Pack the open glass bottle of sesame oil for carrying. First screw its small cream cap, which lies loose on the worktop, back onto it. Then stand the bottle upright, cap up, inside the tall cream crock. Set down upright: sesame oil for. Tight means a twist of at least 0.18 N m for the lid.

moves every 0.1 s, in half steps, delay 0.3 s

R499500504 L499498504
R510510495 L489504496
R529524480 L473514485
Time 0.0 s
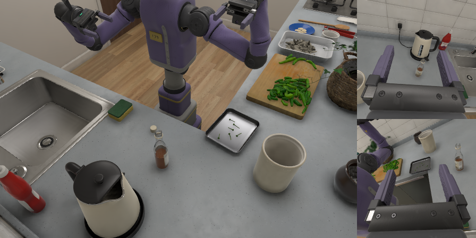C547 R438600442585507447448530420068e405643499 L532579405444507417417496555068e568630442

R547540464 L460522473
R559552453 L454528467
R561556452490498518500 L446538464
R558556455476494543500 L441546461
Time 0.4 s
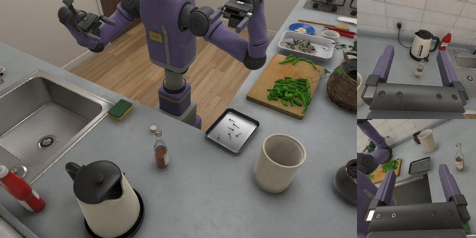C547 R441603440585507447448530420068e406644498 L529581403445507417417496555068e567632442

R549554463469490559500 L437556459
R541552469467486565500 L439564462
R534550473468482563500 L442570465500504500500
R531550476470478562500 L447576469501508498500
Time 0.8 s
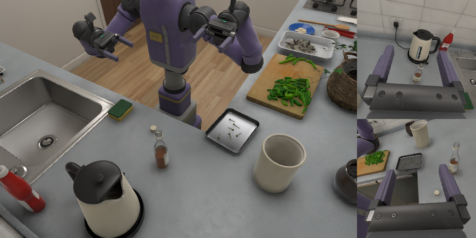C547 R456616428584518449446509416068e413648492 L516591392445507417417496555068e566636443

R527550479472472562500 L452582472501512498500
R524548483472468562500 L457588478501514496500e490532520
R520548483474466561500 L463592484501514496500e495526523
R517550486478462558500 L470594488501514496500
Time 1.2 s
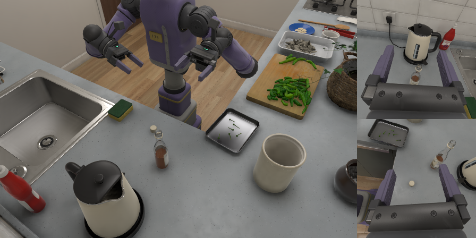C547 R464628421576545453466467412068e414643485 L503607384441508419419497558068e563643445

R516550490481458555500 L476596490501516496500
R513550492481456553500 L480598491501516496500
R511552493484452552500 L484598497501516496500
R508552494488450551500 L489598501501516496500e526464491
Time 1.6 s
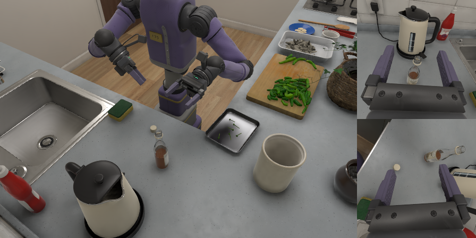C547 R468639417562569462512445418068e417637477 L496628379433510426426498567068e561649450

R508554496491448548500 L492596504501514496500e530440472
R505556497494444546500 L497590503501510498500e520428450
R502556501499442544500 L501582503501506498500
R499558502501442542500 L503570505501506498500
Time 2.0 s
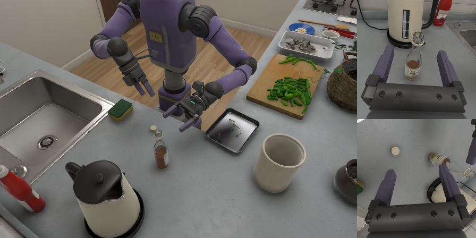C547 R471651414543586473561451438068e421632471 L492650378425512435435499576068e564647452

R499564504504440539500 L500558508501506498500
R496568507508440536500 L498548508
R493564508509444530500 L496530507
R494560506511454526500 L496512507
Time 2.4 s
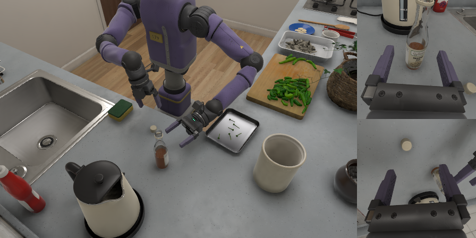C547 R472665413521597487594477473068e429629466 L493668378422513439439500579068e566637443

R496540507507470517500 L498500506
R498514506
R499500504500498500500
R499498504500500500500
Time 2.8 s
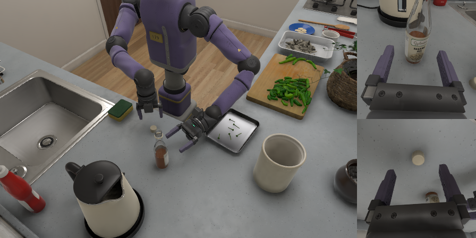C547 R471679414501600499599499510068e439629462 L492674378421514440439500579068e563639442

hold
hold
hold
R500498506
R500496508 L499496510
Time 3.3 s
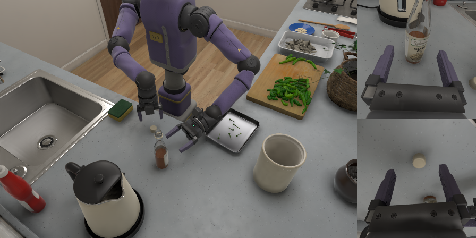C547 R471680414500600500599500513068e441629462 L492674378421514440439500580068e563639442

R500496508 L499494510
hold
L498496506
hold
R498498506500500500480
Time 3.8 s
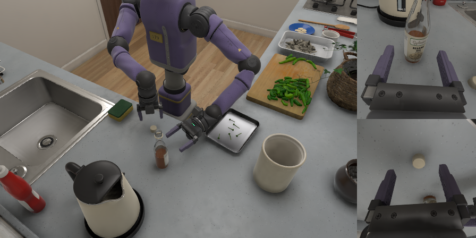C547 R471680414500600500599500513068e440629462 L492674379421514440439500579068e564639442

R501510496 L487500496
R506526481 L467506479
R506540481 L455508469
R502548494498500499500 L451506468499500497500
R499544504 L456504474
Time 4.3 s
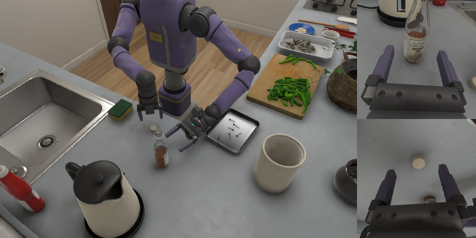C547 R471681414500600500599500513060e441629462 L491674378421514440439500580068e563640442

R500534508 L466502481
R500518508 L480500490
R500504506
hold
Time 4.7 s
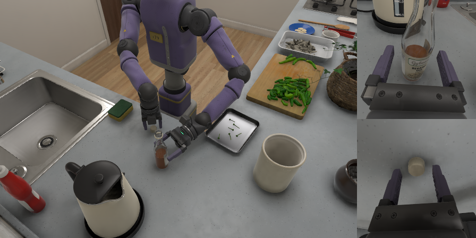C547 R472691410500600500599500513048e450632462 L481676370421514440439500580068e553645436

R498498508500500500460 L500498506500498500460
R498498508500500500460 L498498506500498500460
R498496508498500499460 L498498506500500500460
R498496508498500499464 L499496504500500500460
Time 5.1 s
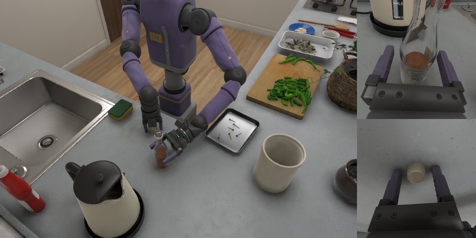C547 R472694410500600500599500513048e452633462 L479676368421514440439500580068e551645435

L501496504500500500460
L501496504500500500490
L500496506498500499490
L498496506498500499490
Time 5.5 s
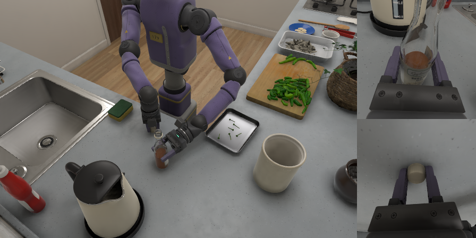C547 R472694410500600499599500513027e451633462 L479676368422514440439500579045e550646435

hold
hold
hold
hold
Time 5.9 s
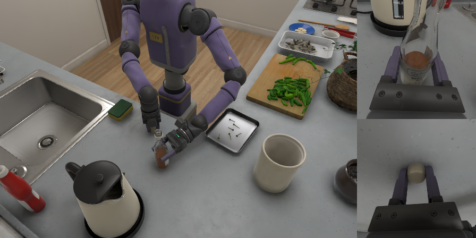C547 R472694410500600499599500513027e451633462 L479676368422514440439501579045e551645435

hold
hold
R500496508
hold
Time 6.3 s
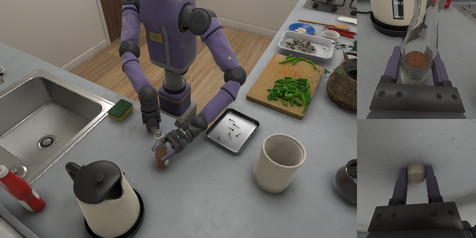C547 R472694410500600499599500513027e451633462 L479676368422514440439501579045e550645435

hold
R498482514502498501500 L500496506499500502500
R496468520502496501500 L500494506501500503500
R493460521502496501500 L500482506
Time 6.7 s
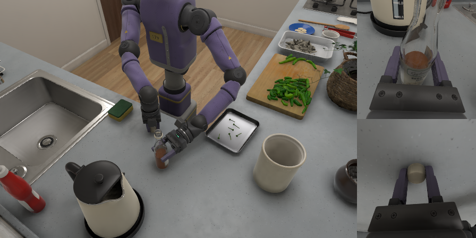C547 R472694411500600499599500513027e451633462 L479676368422514440439501579045e550645435

R491456520500496500500 L500466508500502500500
R493452523500494500500 L496454511499506502500
R493446523500494500500 L494450519499508502500
R493442523500492500500 L486460546500514500500
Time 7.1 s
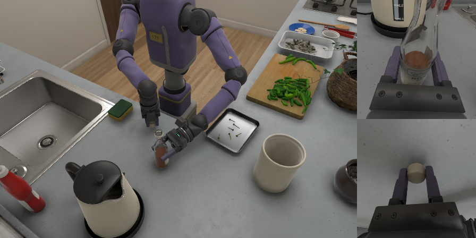C547 R471687413500600500599500516027e445632462 L479674368421514440439500579045e551645435

R492438525500490500500 L476474570498520499500
R492434527502490501500 L469486587498524499500
R490434526502490501500 L466496596500526500500
R490434524500490500500 L464498600500528500500
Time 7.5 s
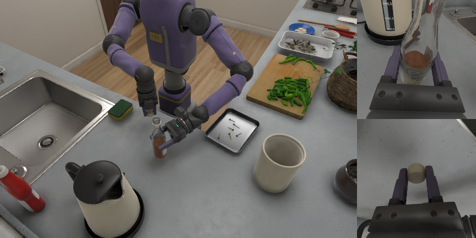C547 R469675417500600500598500521027e436628463 L477665374416514447446500584045e556640435

R490436524501490498500e480462502 L464498600499530502500
R492436525503490499500e482450503 L465498598499528502500
R492436525502490501500e484448505 L466500594500526500500
R492438518500492500500e493446502 L471512585500524500500
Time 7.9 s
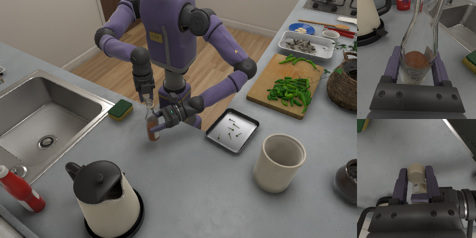C547 R467660422500600500596501529027e430621463 L470665394408514464464500593045e559639437

R493444508500492500500e499452502 L476524568500520500500
R497460491500494500500 L487534542500514500500
R500476473500494500500 L494542519500510500500
R502492467 L498536508
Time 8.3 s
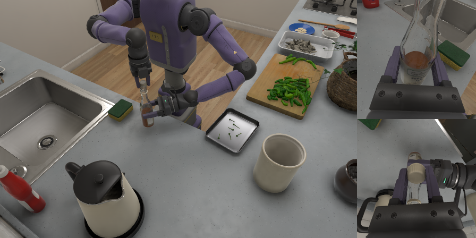C547 R466647426499600500593500536027e426610465 L463667411403513481481500598045e559639437

R503502470498496499500 L498524506
R503506476 L500512506
R501508484
R500504494
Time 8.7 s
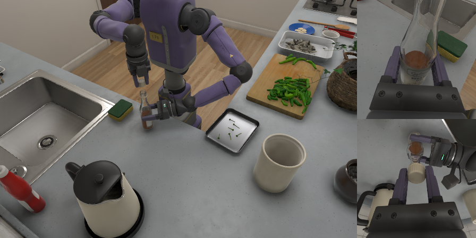C547 R466643420499600501592500539027e431605463 L462675415402513487487500599045e556641436

hold
hold
R499500504
hold
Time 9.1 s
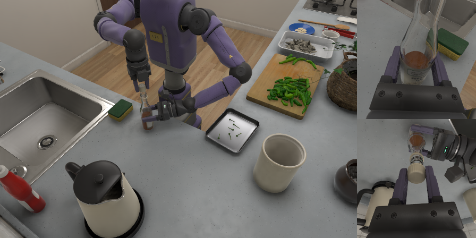C547 R466644416500600500592500540027e434606462 L462676415402513487487500599045e555642436

L499498502
hold
L499498502
hold
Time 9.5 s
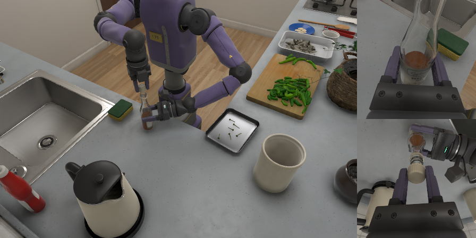C547 R466644416500600500592500540027e434606462 L462676415402513487487500599045e555642436

hold
R499506504
R499514502
R499518502
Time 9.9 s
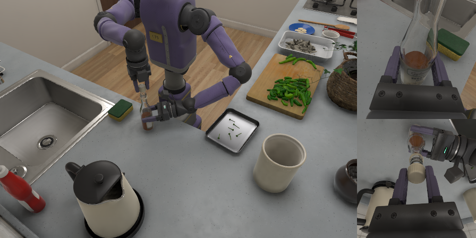C547 R466644416500600500592500540027e434606462 L462676415402513487487500599045e555642436

R501518504
R501516504
R499514504
R498518506
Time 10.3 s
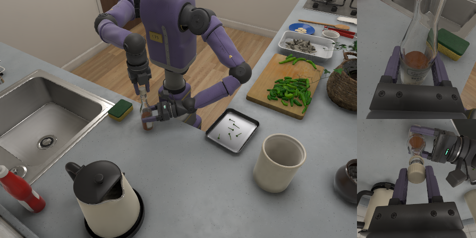C547 R466648415500600500592500540027e435607461 L462676415402513487487500599045e555642436

R499522504
R501522504
R501506504501504498500
R498502506500526500500
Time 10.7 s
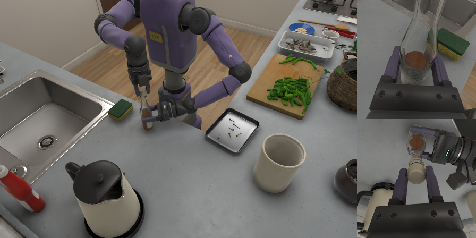C547 R466650415500600500592501540027e434608461 L462676415402514487487500599045e555642435

R498502506500554500500
R499502504500580500500
R499502504500600500500
R498502506498608499500
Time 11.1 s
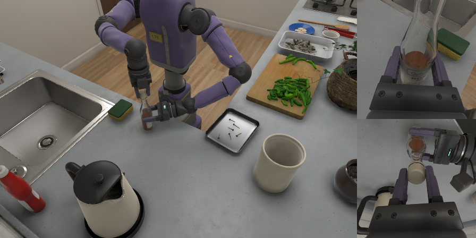C547 R466651415500600500596500527027e434609461 L462676415402513487487500599045e555642436

R498502506498610499500
R498504506500610500500
R498504506500610500500
R498504506499610502500
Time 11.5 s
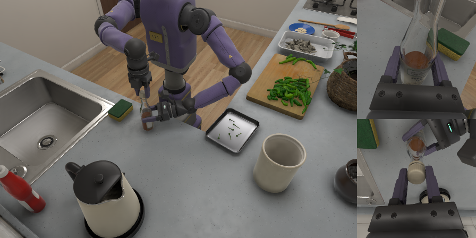C547 R466651415500600500589500454027e434609461 L462676415402513487487500599045e555642436

R498504506499610502500
R500504506500610500500
R500504506500610500500
R498504506499610502500
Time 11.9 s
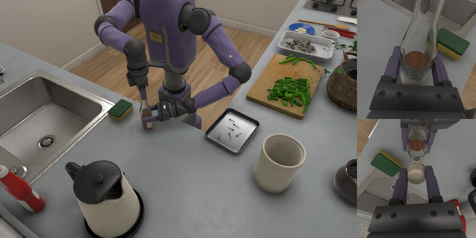C547 R466651415500600500526500404027e434609462 L462676415402514487487500599045e555642436

R500506506499610502500
R500506506500610500500
R500506506502610501500e507514498
R500506506502610501500
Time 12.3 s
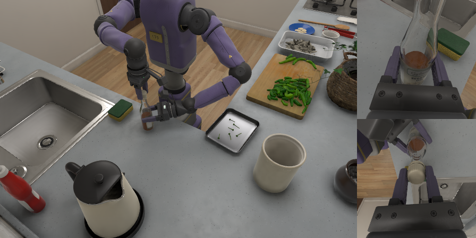C547 R466651415500600500447500415027e434609462 L462676415402513488487500599045e555642436

R500506506501610503500
R500506506500610500500
R500506506500610500500
R500508506502610501500
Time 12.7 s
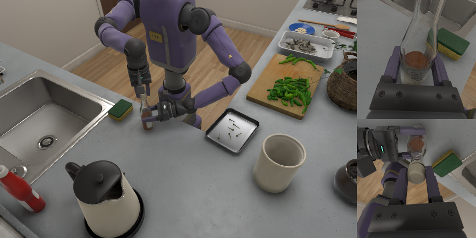C547 R466651415500600500402500482027e434610462 L462676415402513487487500599045e555642436

R500508506502610501500
R500508506502610501500
R501508504501610498500
R501508504501610498500
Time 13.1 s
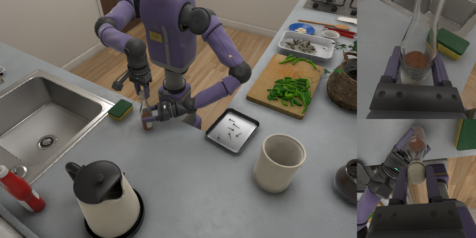C547 R466651415500600499420500560027e434610461 L462676415402513488487500599045e555642436

R502508507500606500500
R503508505500586500500
R501508504501564498500
R501508504501536498500
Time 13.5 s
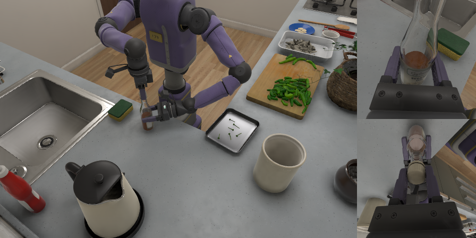C547 R466651415500600500490500600027e434611461 L462676415402513487487500599045e555642436

hold
hold
R501504504500500500513
R499500504500492500500
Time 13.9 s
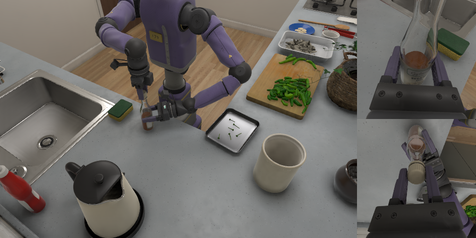C547 R466651415500600500529500596027e434611461 L462676415402513487487500599045e555642436

R499498504500452500500
R498496506500412500500
R500496506500394500500
R500498506501390498500
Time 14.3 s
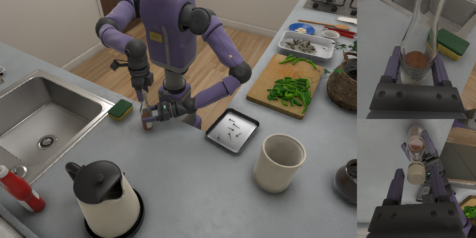C547 R466651415500600500522500598040e435611461 L462676414402513487487500599045e555642436

R499498504501392498500
R499498504498392499500
R501498504498390499500
R498498506500390500500
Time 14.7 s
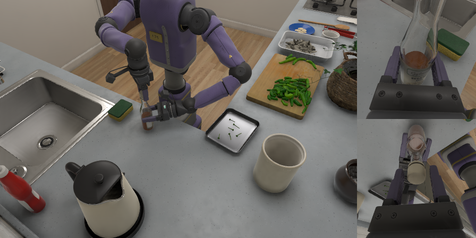C547 R466651415500600500446500584040e434610461 L462676415402513487487500599045e555642436

R498498506500392500500
R499500504500392500500
R501500504501390498500
R500498506501390498500
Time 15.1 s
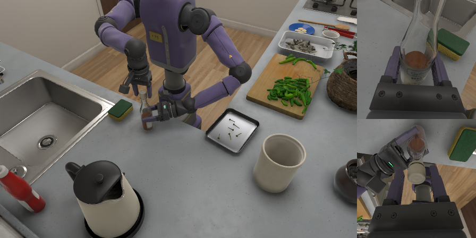C547 R466651415500600500401500516040e434610461 L462676415402513487487500599045e555642436

R498498506498392499500
R499498504498392499500
R499498504500390500500
R499500504500390500500
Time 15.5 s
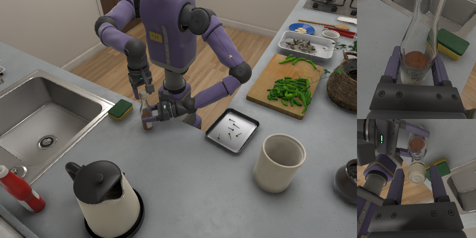C547 R466651415501600501422501438040e434609461 L462676415402513487487500599045e555642436

R501500504500390500500
R500498506501392498500
R498498506501392498500
R499498504500390500500
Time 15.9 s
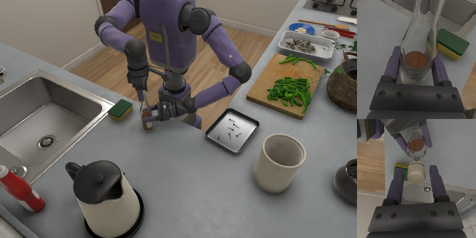C547 R466651415500600500494500400040e434609461 L462676415402513487487500599045e555642436

R499498504500390500500
R499500504500390500500
R498500506500392500500
R500498506500400500500
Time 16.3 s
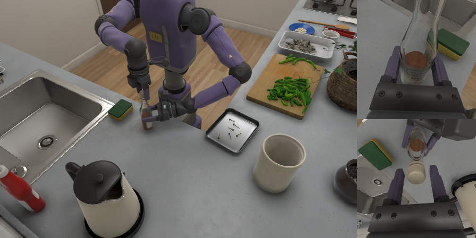C547 R466651415500600501570501428040e434609461 L462676415402513487487500599045e555642436

R501498504500438500500
R499500504500478500500
hold
hold
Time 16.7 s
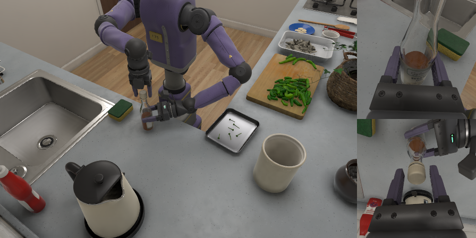C547 R466651415499600500600501496040e434609461 L462676415402513487487500599045e555642436

hold
hold
hold
R499500502
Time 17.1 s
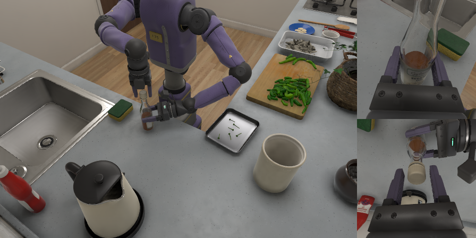C547 R466651415499600501600501500040e434609461 L462676415402513487487500599045e555642436

hold
hold
hold
R500496508499486497496
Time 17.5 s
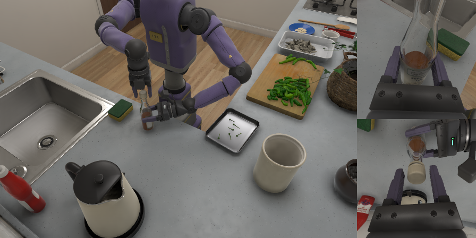C547 R466651415499600501600501500040e435609461 L462676415402513487487500599045e555642436

R500494508499474497460
R500496506498482499500
hold
hold
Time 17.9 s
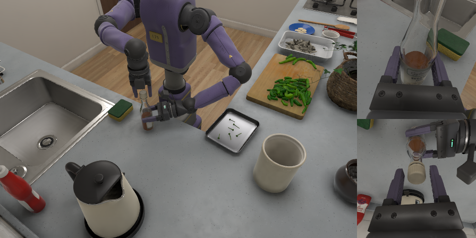C547 R466651415500600500600500507040e434609461 L462676415402513487487500599045e555642436

hold
hold
R498500506
R498502506500504500500
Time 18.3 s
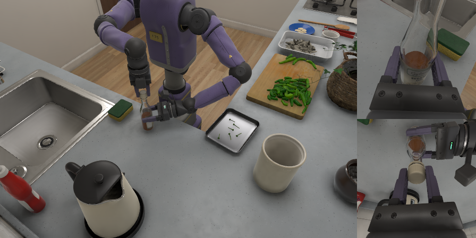C547 R466651415500600500599500512027e434609462 L462676415402513487487500599045e555642436

R499502504500526500500
R499502504500554500500
R499502504500580500500
R498502506500600500500
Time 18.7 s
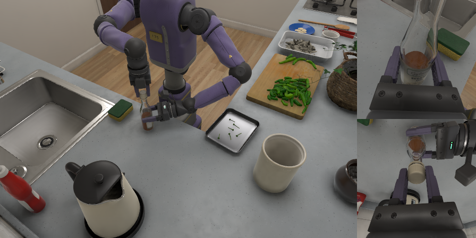C547 R466651415500600500600500508027e434609462 L462676415402513487487500599045e555642436

R498502506500608500500
R498502506500610500500e508508494
R500502506502610501500
R500502506502608501500
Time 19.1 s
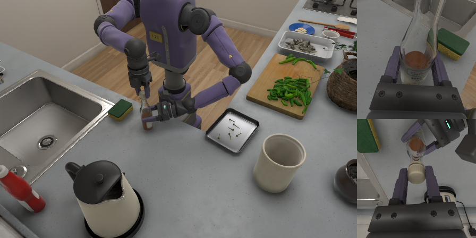C547 R466651415500600499585500447027e434609462 L462676415402514487487500599045e555642436

R498502506502608501500
R498502506502610501500
R498502506502610501500
R500502506502610501500
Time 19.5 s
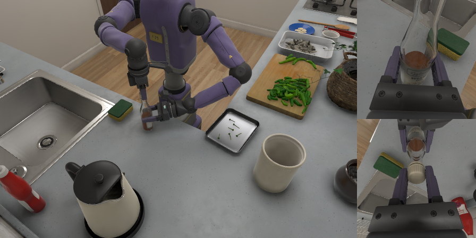C547 R466651415500600500519500402027e434609461 L462676415402514487487500599045e555642436

R500502508503610499500
R500502508501610498500
R500502506503610499500
R500502506503608499500e510510495
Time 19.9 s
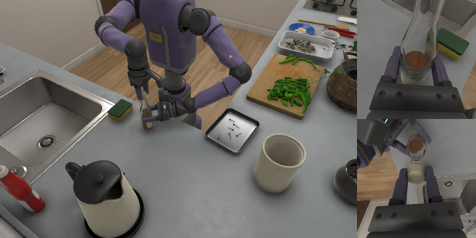C547 R466651415499600500440499420027e434609461 L462676415402514488487499599045e555642436

R500502506502608501500
R500502506501610498500
R500502506501610498500
R500502506501610498500
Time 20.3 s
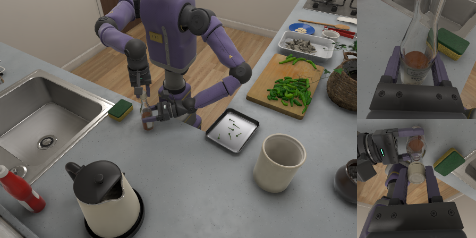C547 R466652415500600500401500489027e434610461 L462676415402514487487500599045e555642436

R502502507501610498500
R502502507501608498500
R502502507501608498500
R501502504501610498500
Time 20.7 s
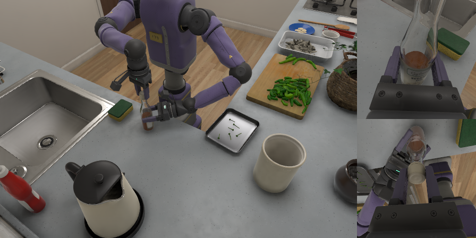C547 R466652415500600500419500558027e434610461 L462676415402513487487500599045e555642436

R501502504501610498500
R501502504500606500500
R499502504500590500500e508508496
R498502506500568500500
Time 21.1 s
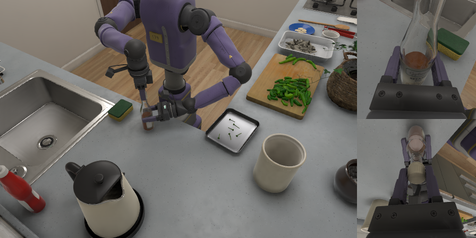C547 R466652415501600500497500600027e434611461 L462676415402513488488500599044e555642435

R498502506500538500500
hold
hold
R498500506500502500516 L499498502500498500524
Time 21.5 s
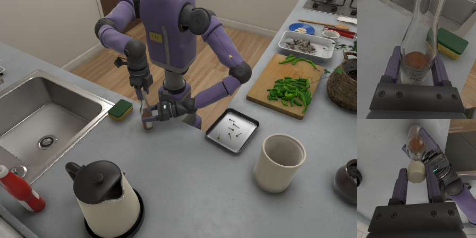C547 R466652415501600500551500586027e434611462 L462676415402513489489500599044e555642435

R498496506500500500500 L501494504501500498500
R498474506500498500500 L505474506501498496500
R494448506500490500500 L509452505502496492500
R476438511499468502500 L510448503505494477500
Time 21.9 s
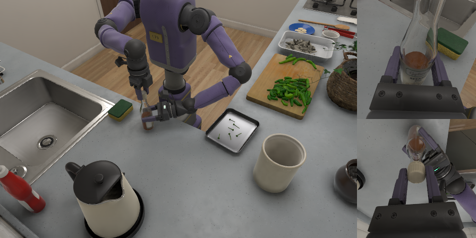C547 R466652415501600500552500585035e434611462 L462676415401514489489500599051e555642435

R457442518496448501500e470462516 L505452504509490463500e509476497
R442462519485438502500 L503458505509488457500e506478494
R433482521474434502500 L501462504509486457500e493478483
R433494519469434505500 L499462502509484457500
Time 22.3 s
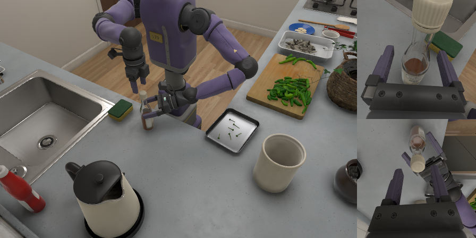C547 R463641416500600499537501593043e432607462 L463667415405527487486498599068e559636435

R438498516466436508500 L501462503507484458482
R441496515463438511500 L501464503505486464500
R438494516460438515500 L499470502504488474500
R436494518460444519500 L499482502500492485500
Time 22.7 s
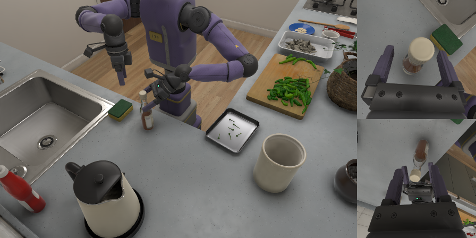C547 R448638420502598480488520597043e416604471 L463658415420557480474497597068e558632432

R438494518462450520500
R447494517471462518500
R458496514481474515500
R477498507489486507500
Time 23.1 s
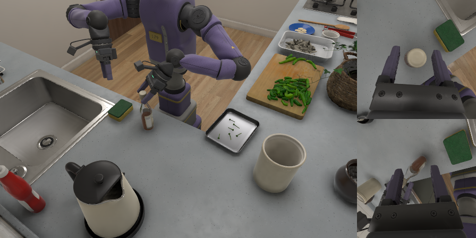C547 R435637423506588453445542572043e402609487 L463653415432569476467500594050e551631427

hold
hold
R501498503 L501498503
hold
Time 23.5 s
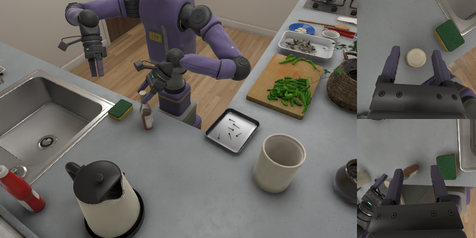C547 R427636425508582443430545555043e396612499 L463653415432569476467500594050e551631427

hold
R501500503
R502500501
R502498501
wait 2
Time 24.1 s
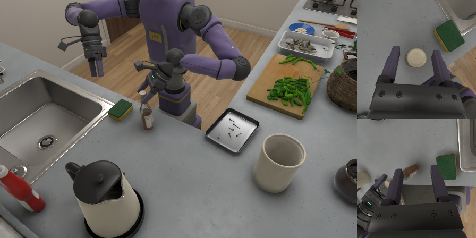C547 R427636425508582443430545556043e396612499 L463653415432569476467500594050e551631427

hold
L499498502500500500460
L499498502500500500460
L501498503500500500460
L501498503500500500460
L501500504500500500470
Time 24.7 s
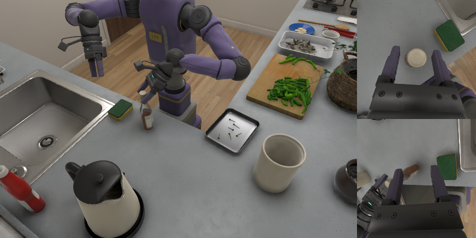C547 R427636424508582443430545556043e396612498 L463653415432569476467500594050e550631427

hold
L501488503
L501466503
L505444497500494500500
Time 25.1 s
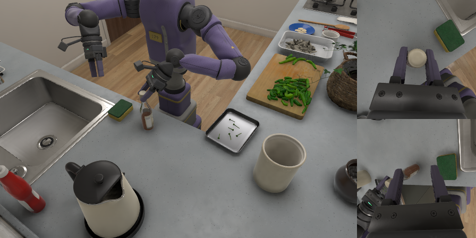C547 R427636424508582443430545556043e396612498 L463653415432569476467500594027e551631427

L513428492500486500500
L529424480500478500500
L548426467500472500500
L564436455497468501500
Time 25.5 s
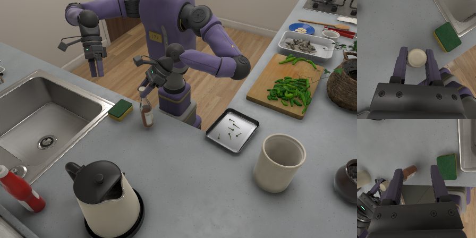C547 R427636424508582443430545556043e396612498 L464646414433570475465500594027e550629425

L575450448498466499500
L578458445500464500500
L576462446500462500500
L571466449498462499500
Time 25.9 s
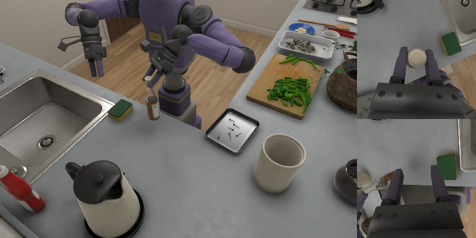C547 R427636424508582443430545556043e396612498 L472632408438570464450500586027e554621426

L570466451498464499500
L569466453500464500500
L569468455500462500500
L569470455498462499500
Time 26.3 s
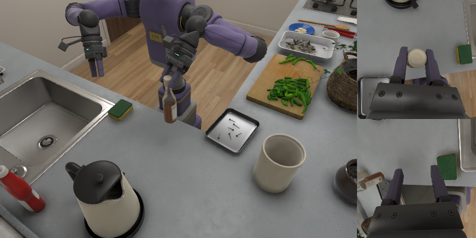C547 R427636424508582443430545556043e396612498 L490623395452570447426500567027e562615431

L570472457498462499500
L574474458498462499500
L576478459498462499500
L577480461501462498500
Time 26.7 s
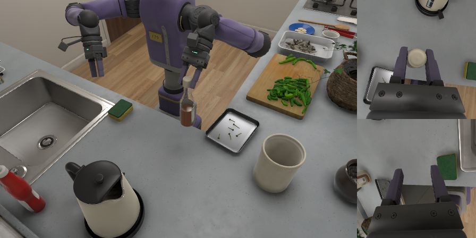C547 R427636424508582443430545556043e396612498 L505616384468570436411500545027e564612434

L578482464501464498500
L582486465498464499500
L589488465498462499500
L592490466499462497500
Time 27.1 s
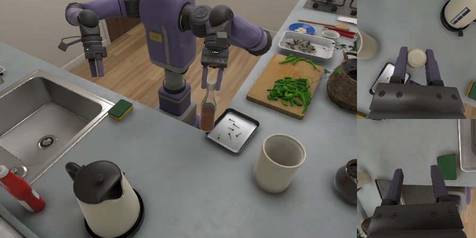C547 R427636424508582443430545556043e396612498 L522611375487570430402500519027e565611434

L596494467499462497500
L600498469499464497500
L601498471499466497500
L595498471498470499500
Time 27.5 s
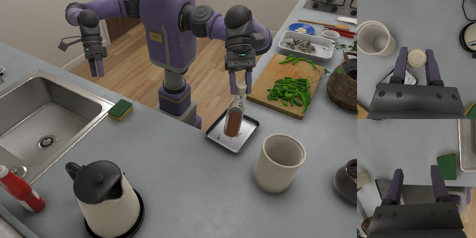C547 R427636424508582443430545556043e396612498 L541608366506570429400500491027e565610434

L586498475498474499500
L571500480499482497500
L557498486
L538498493501496498500
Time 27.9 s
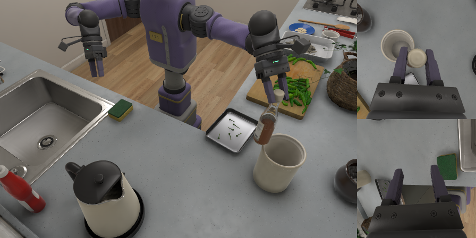C547 R427636424508582443430545556043e396612498 L562608359523570432405499467027e564610433

L517498499
hold
L499498504499500497500
hold
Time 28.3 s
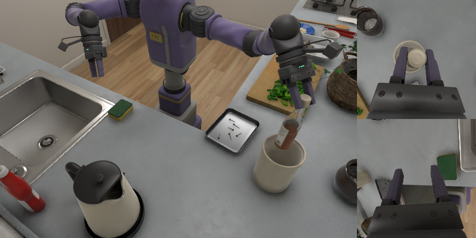C547 R427636424508582443430545556043e396612499 L575608355528570435409499460027e561609430

hold
hold
hold
L500500508
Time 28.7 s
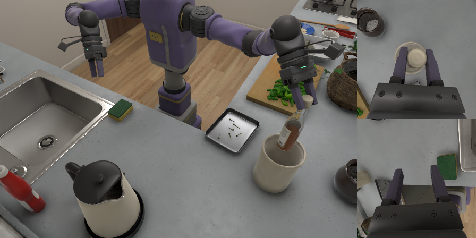C547 R427636424508582443430545556043e396612499 L575608354529570435409500459027e561609430

hold
hold
hold
L498524508
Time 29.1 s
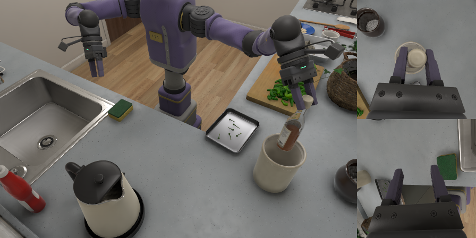C547 R427636424508582443430545556043e396612499 L575608354529570435409500459027e561609431

L498552508
L500570508
L500580508499500502500
L500588508
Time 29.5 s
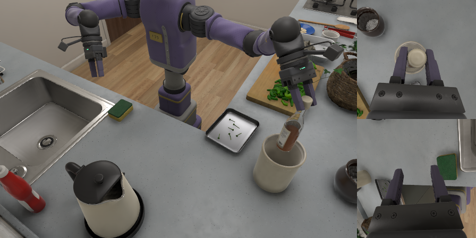C547 R427636424508582443430545556043e396612499 L575609355529570434409500459027e563610432

L500590506
L500582506
L498570506
L498556506
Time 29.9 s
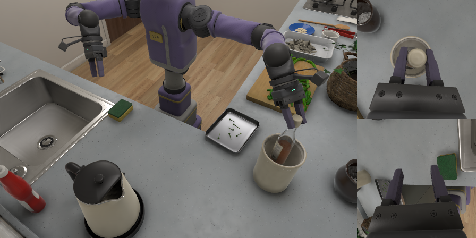C547 R427636424508582443430545556043e396612499 L575629355529569434409500459027e570608441

L498546506
L500534506
L500520506
L498508506
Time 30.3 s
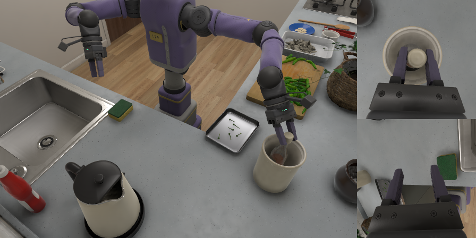C547 R427636424508582443430545556043e396612498 L575645355529569434409500459027e571608442

hold
hold
hold
L499500504500500500527
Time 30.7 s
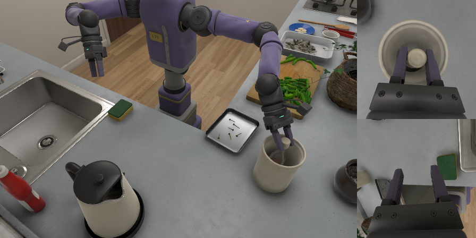C547 R427636424508582443430545556043e396612499 L575650355529569434409500459027e571609442

L496496507
L492484518
L486468531e511486518
L482458545e514478528
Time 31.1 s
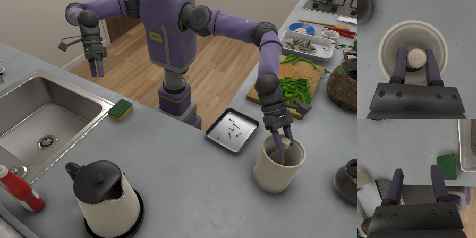C547 R427636424508582443430545556043e396612498 L575650355529569434409500459027e571609442

L479456552e514476529
L479462552e511474531
L479470548e508476528
L483478541e506484521
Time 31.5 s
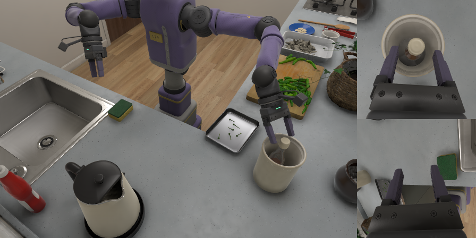C547 R427636424508582443430545556043e396612498 L573645361529569434409500459054e574604447

L486482531
L491488520
hold
hold
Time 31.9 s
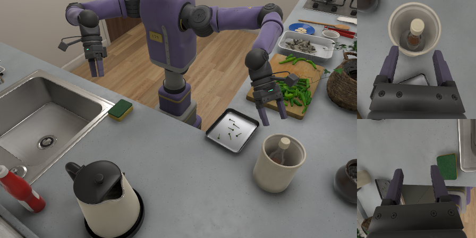C547 R427636424508582443430545556043e396612498 L568638371530569434409500459054e576599454

hold
hold
hold
L499496502
hold
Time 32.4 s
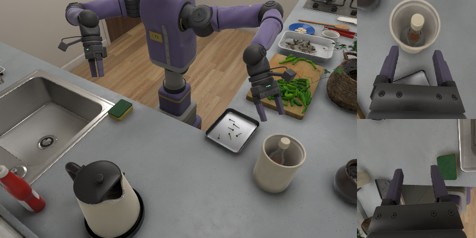C547 R427636424508582443430545556043e396612498 L567637373529569434409500459054e576598456

hold
hold
hold
hold
hold
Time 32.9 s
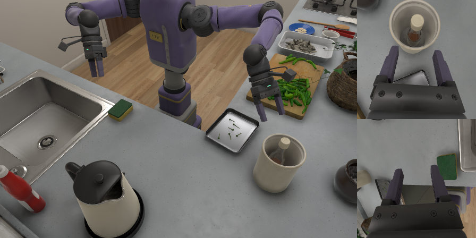C547 R427636424508582443430545556043e396612498 L567637372529569434409500459054e576598455

hold
hold
hold
hold
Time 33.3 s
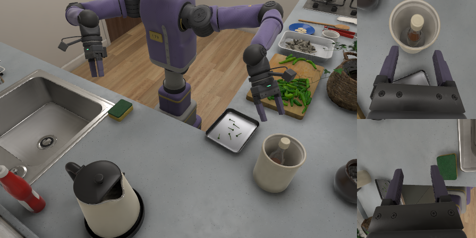C547 R427636424508582443430545556043e396612498 L567637372529569434409500459054e576598455

hold
hold
hold
hold
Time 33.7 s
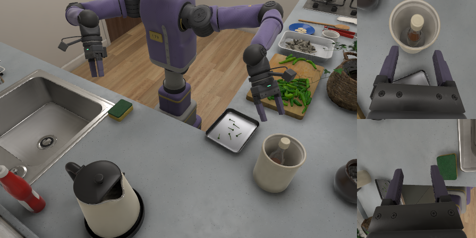C547 R427636424508582443430545556043e396612498 L567637372529569434409500459054e576598455

done
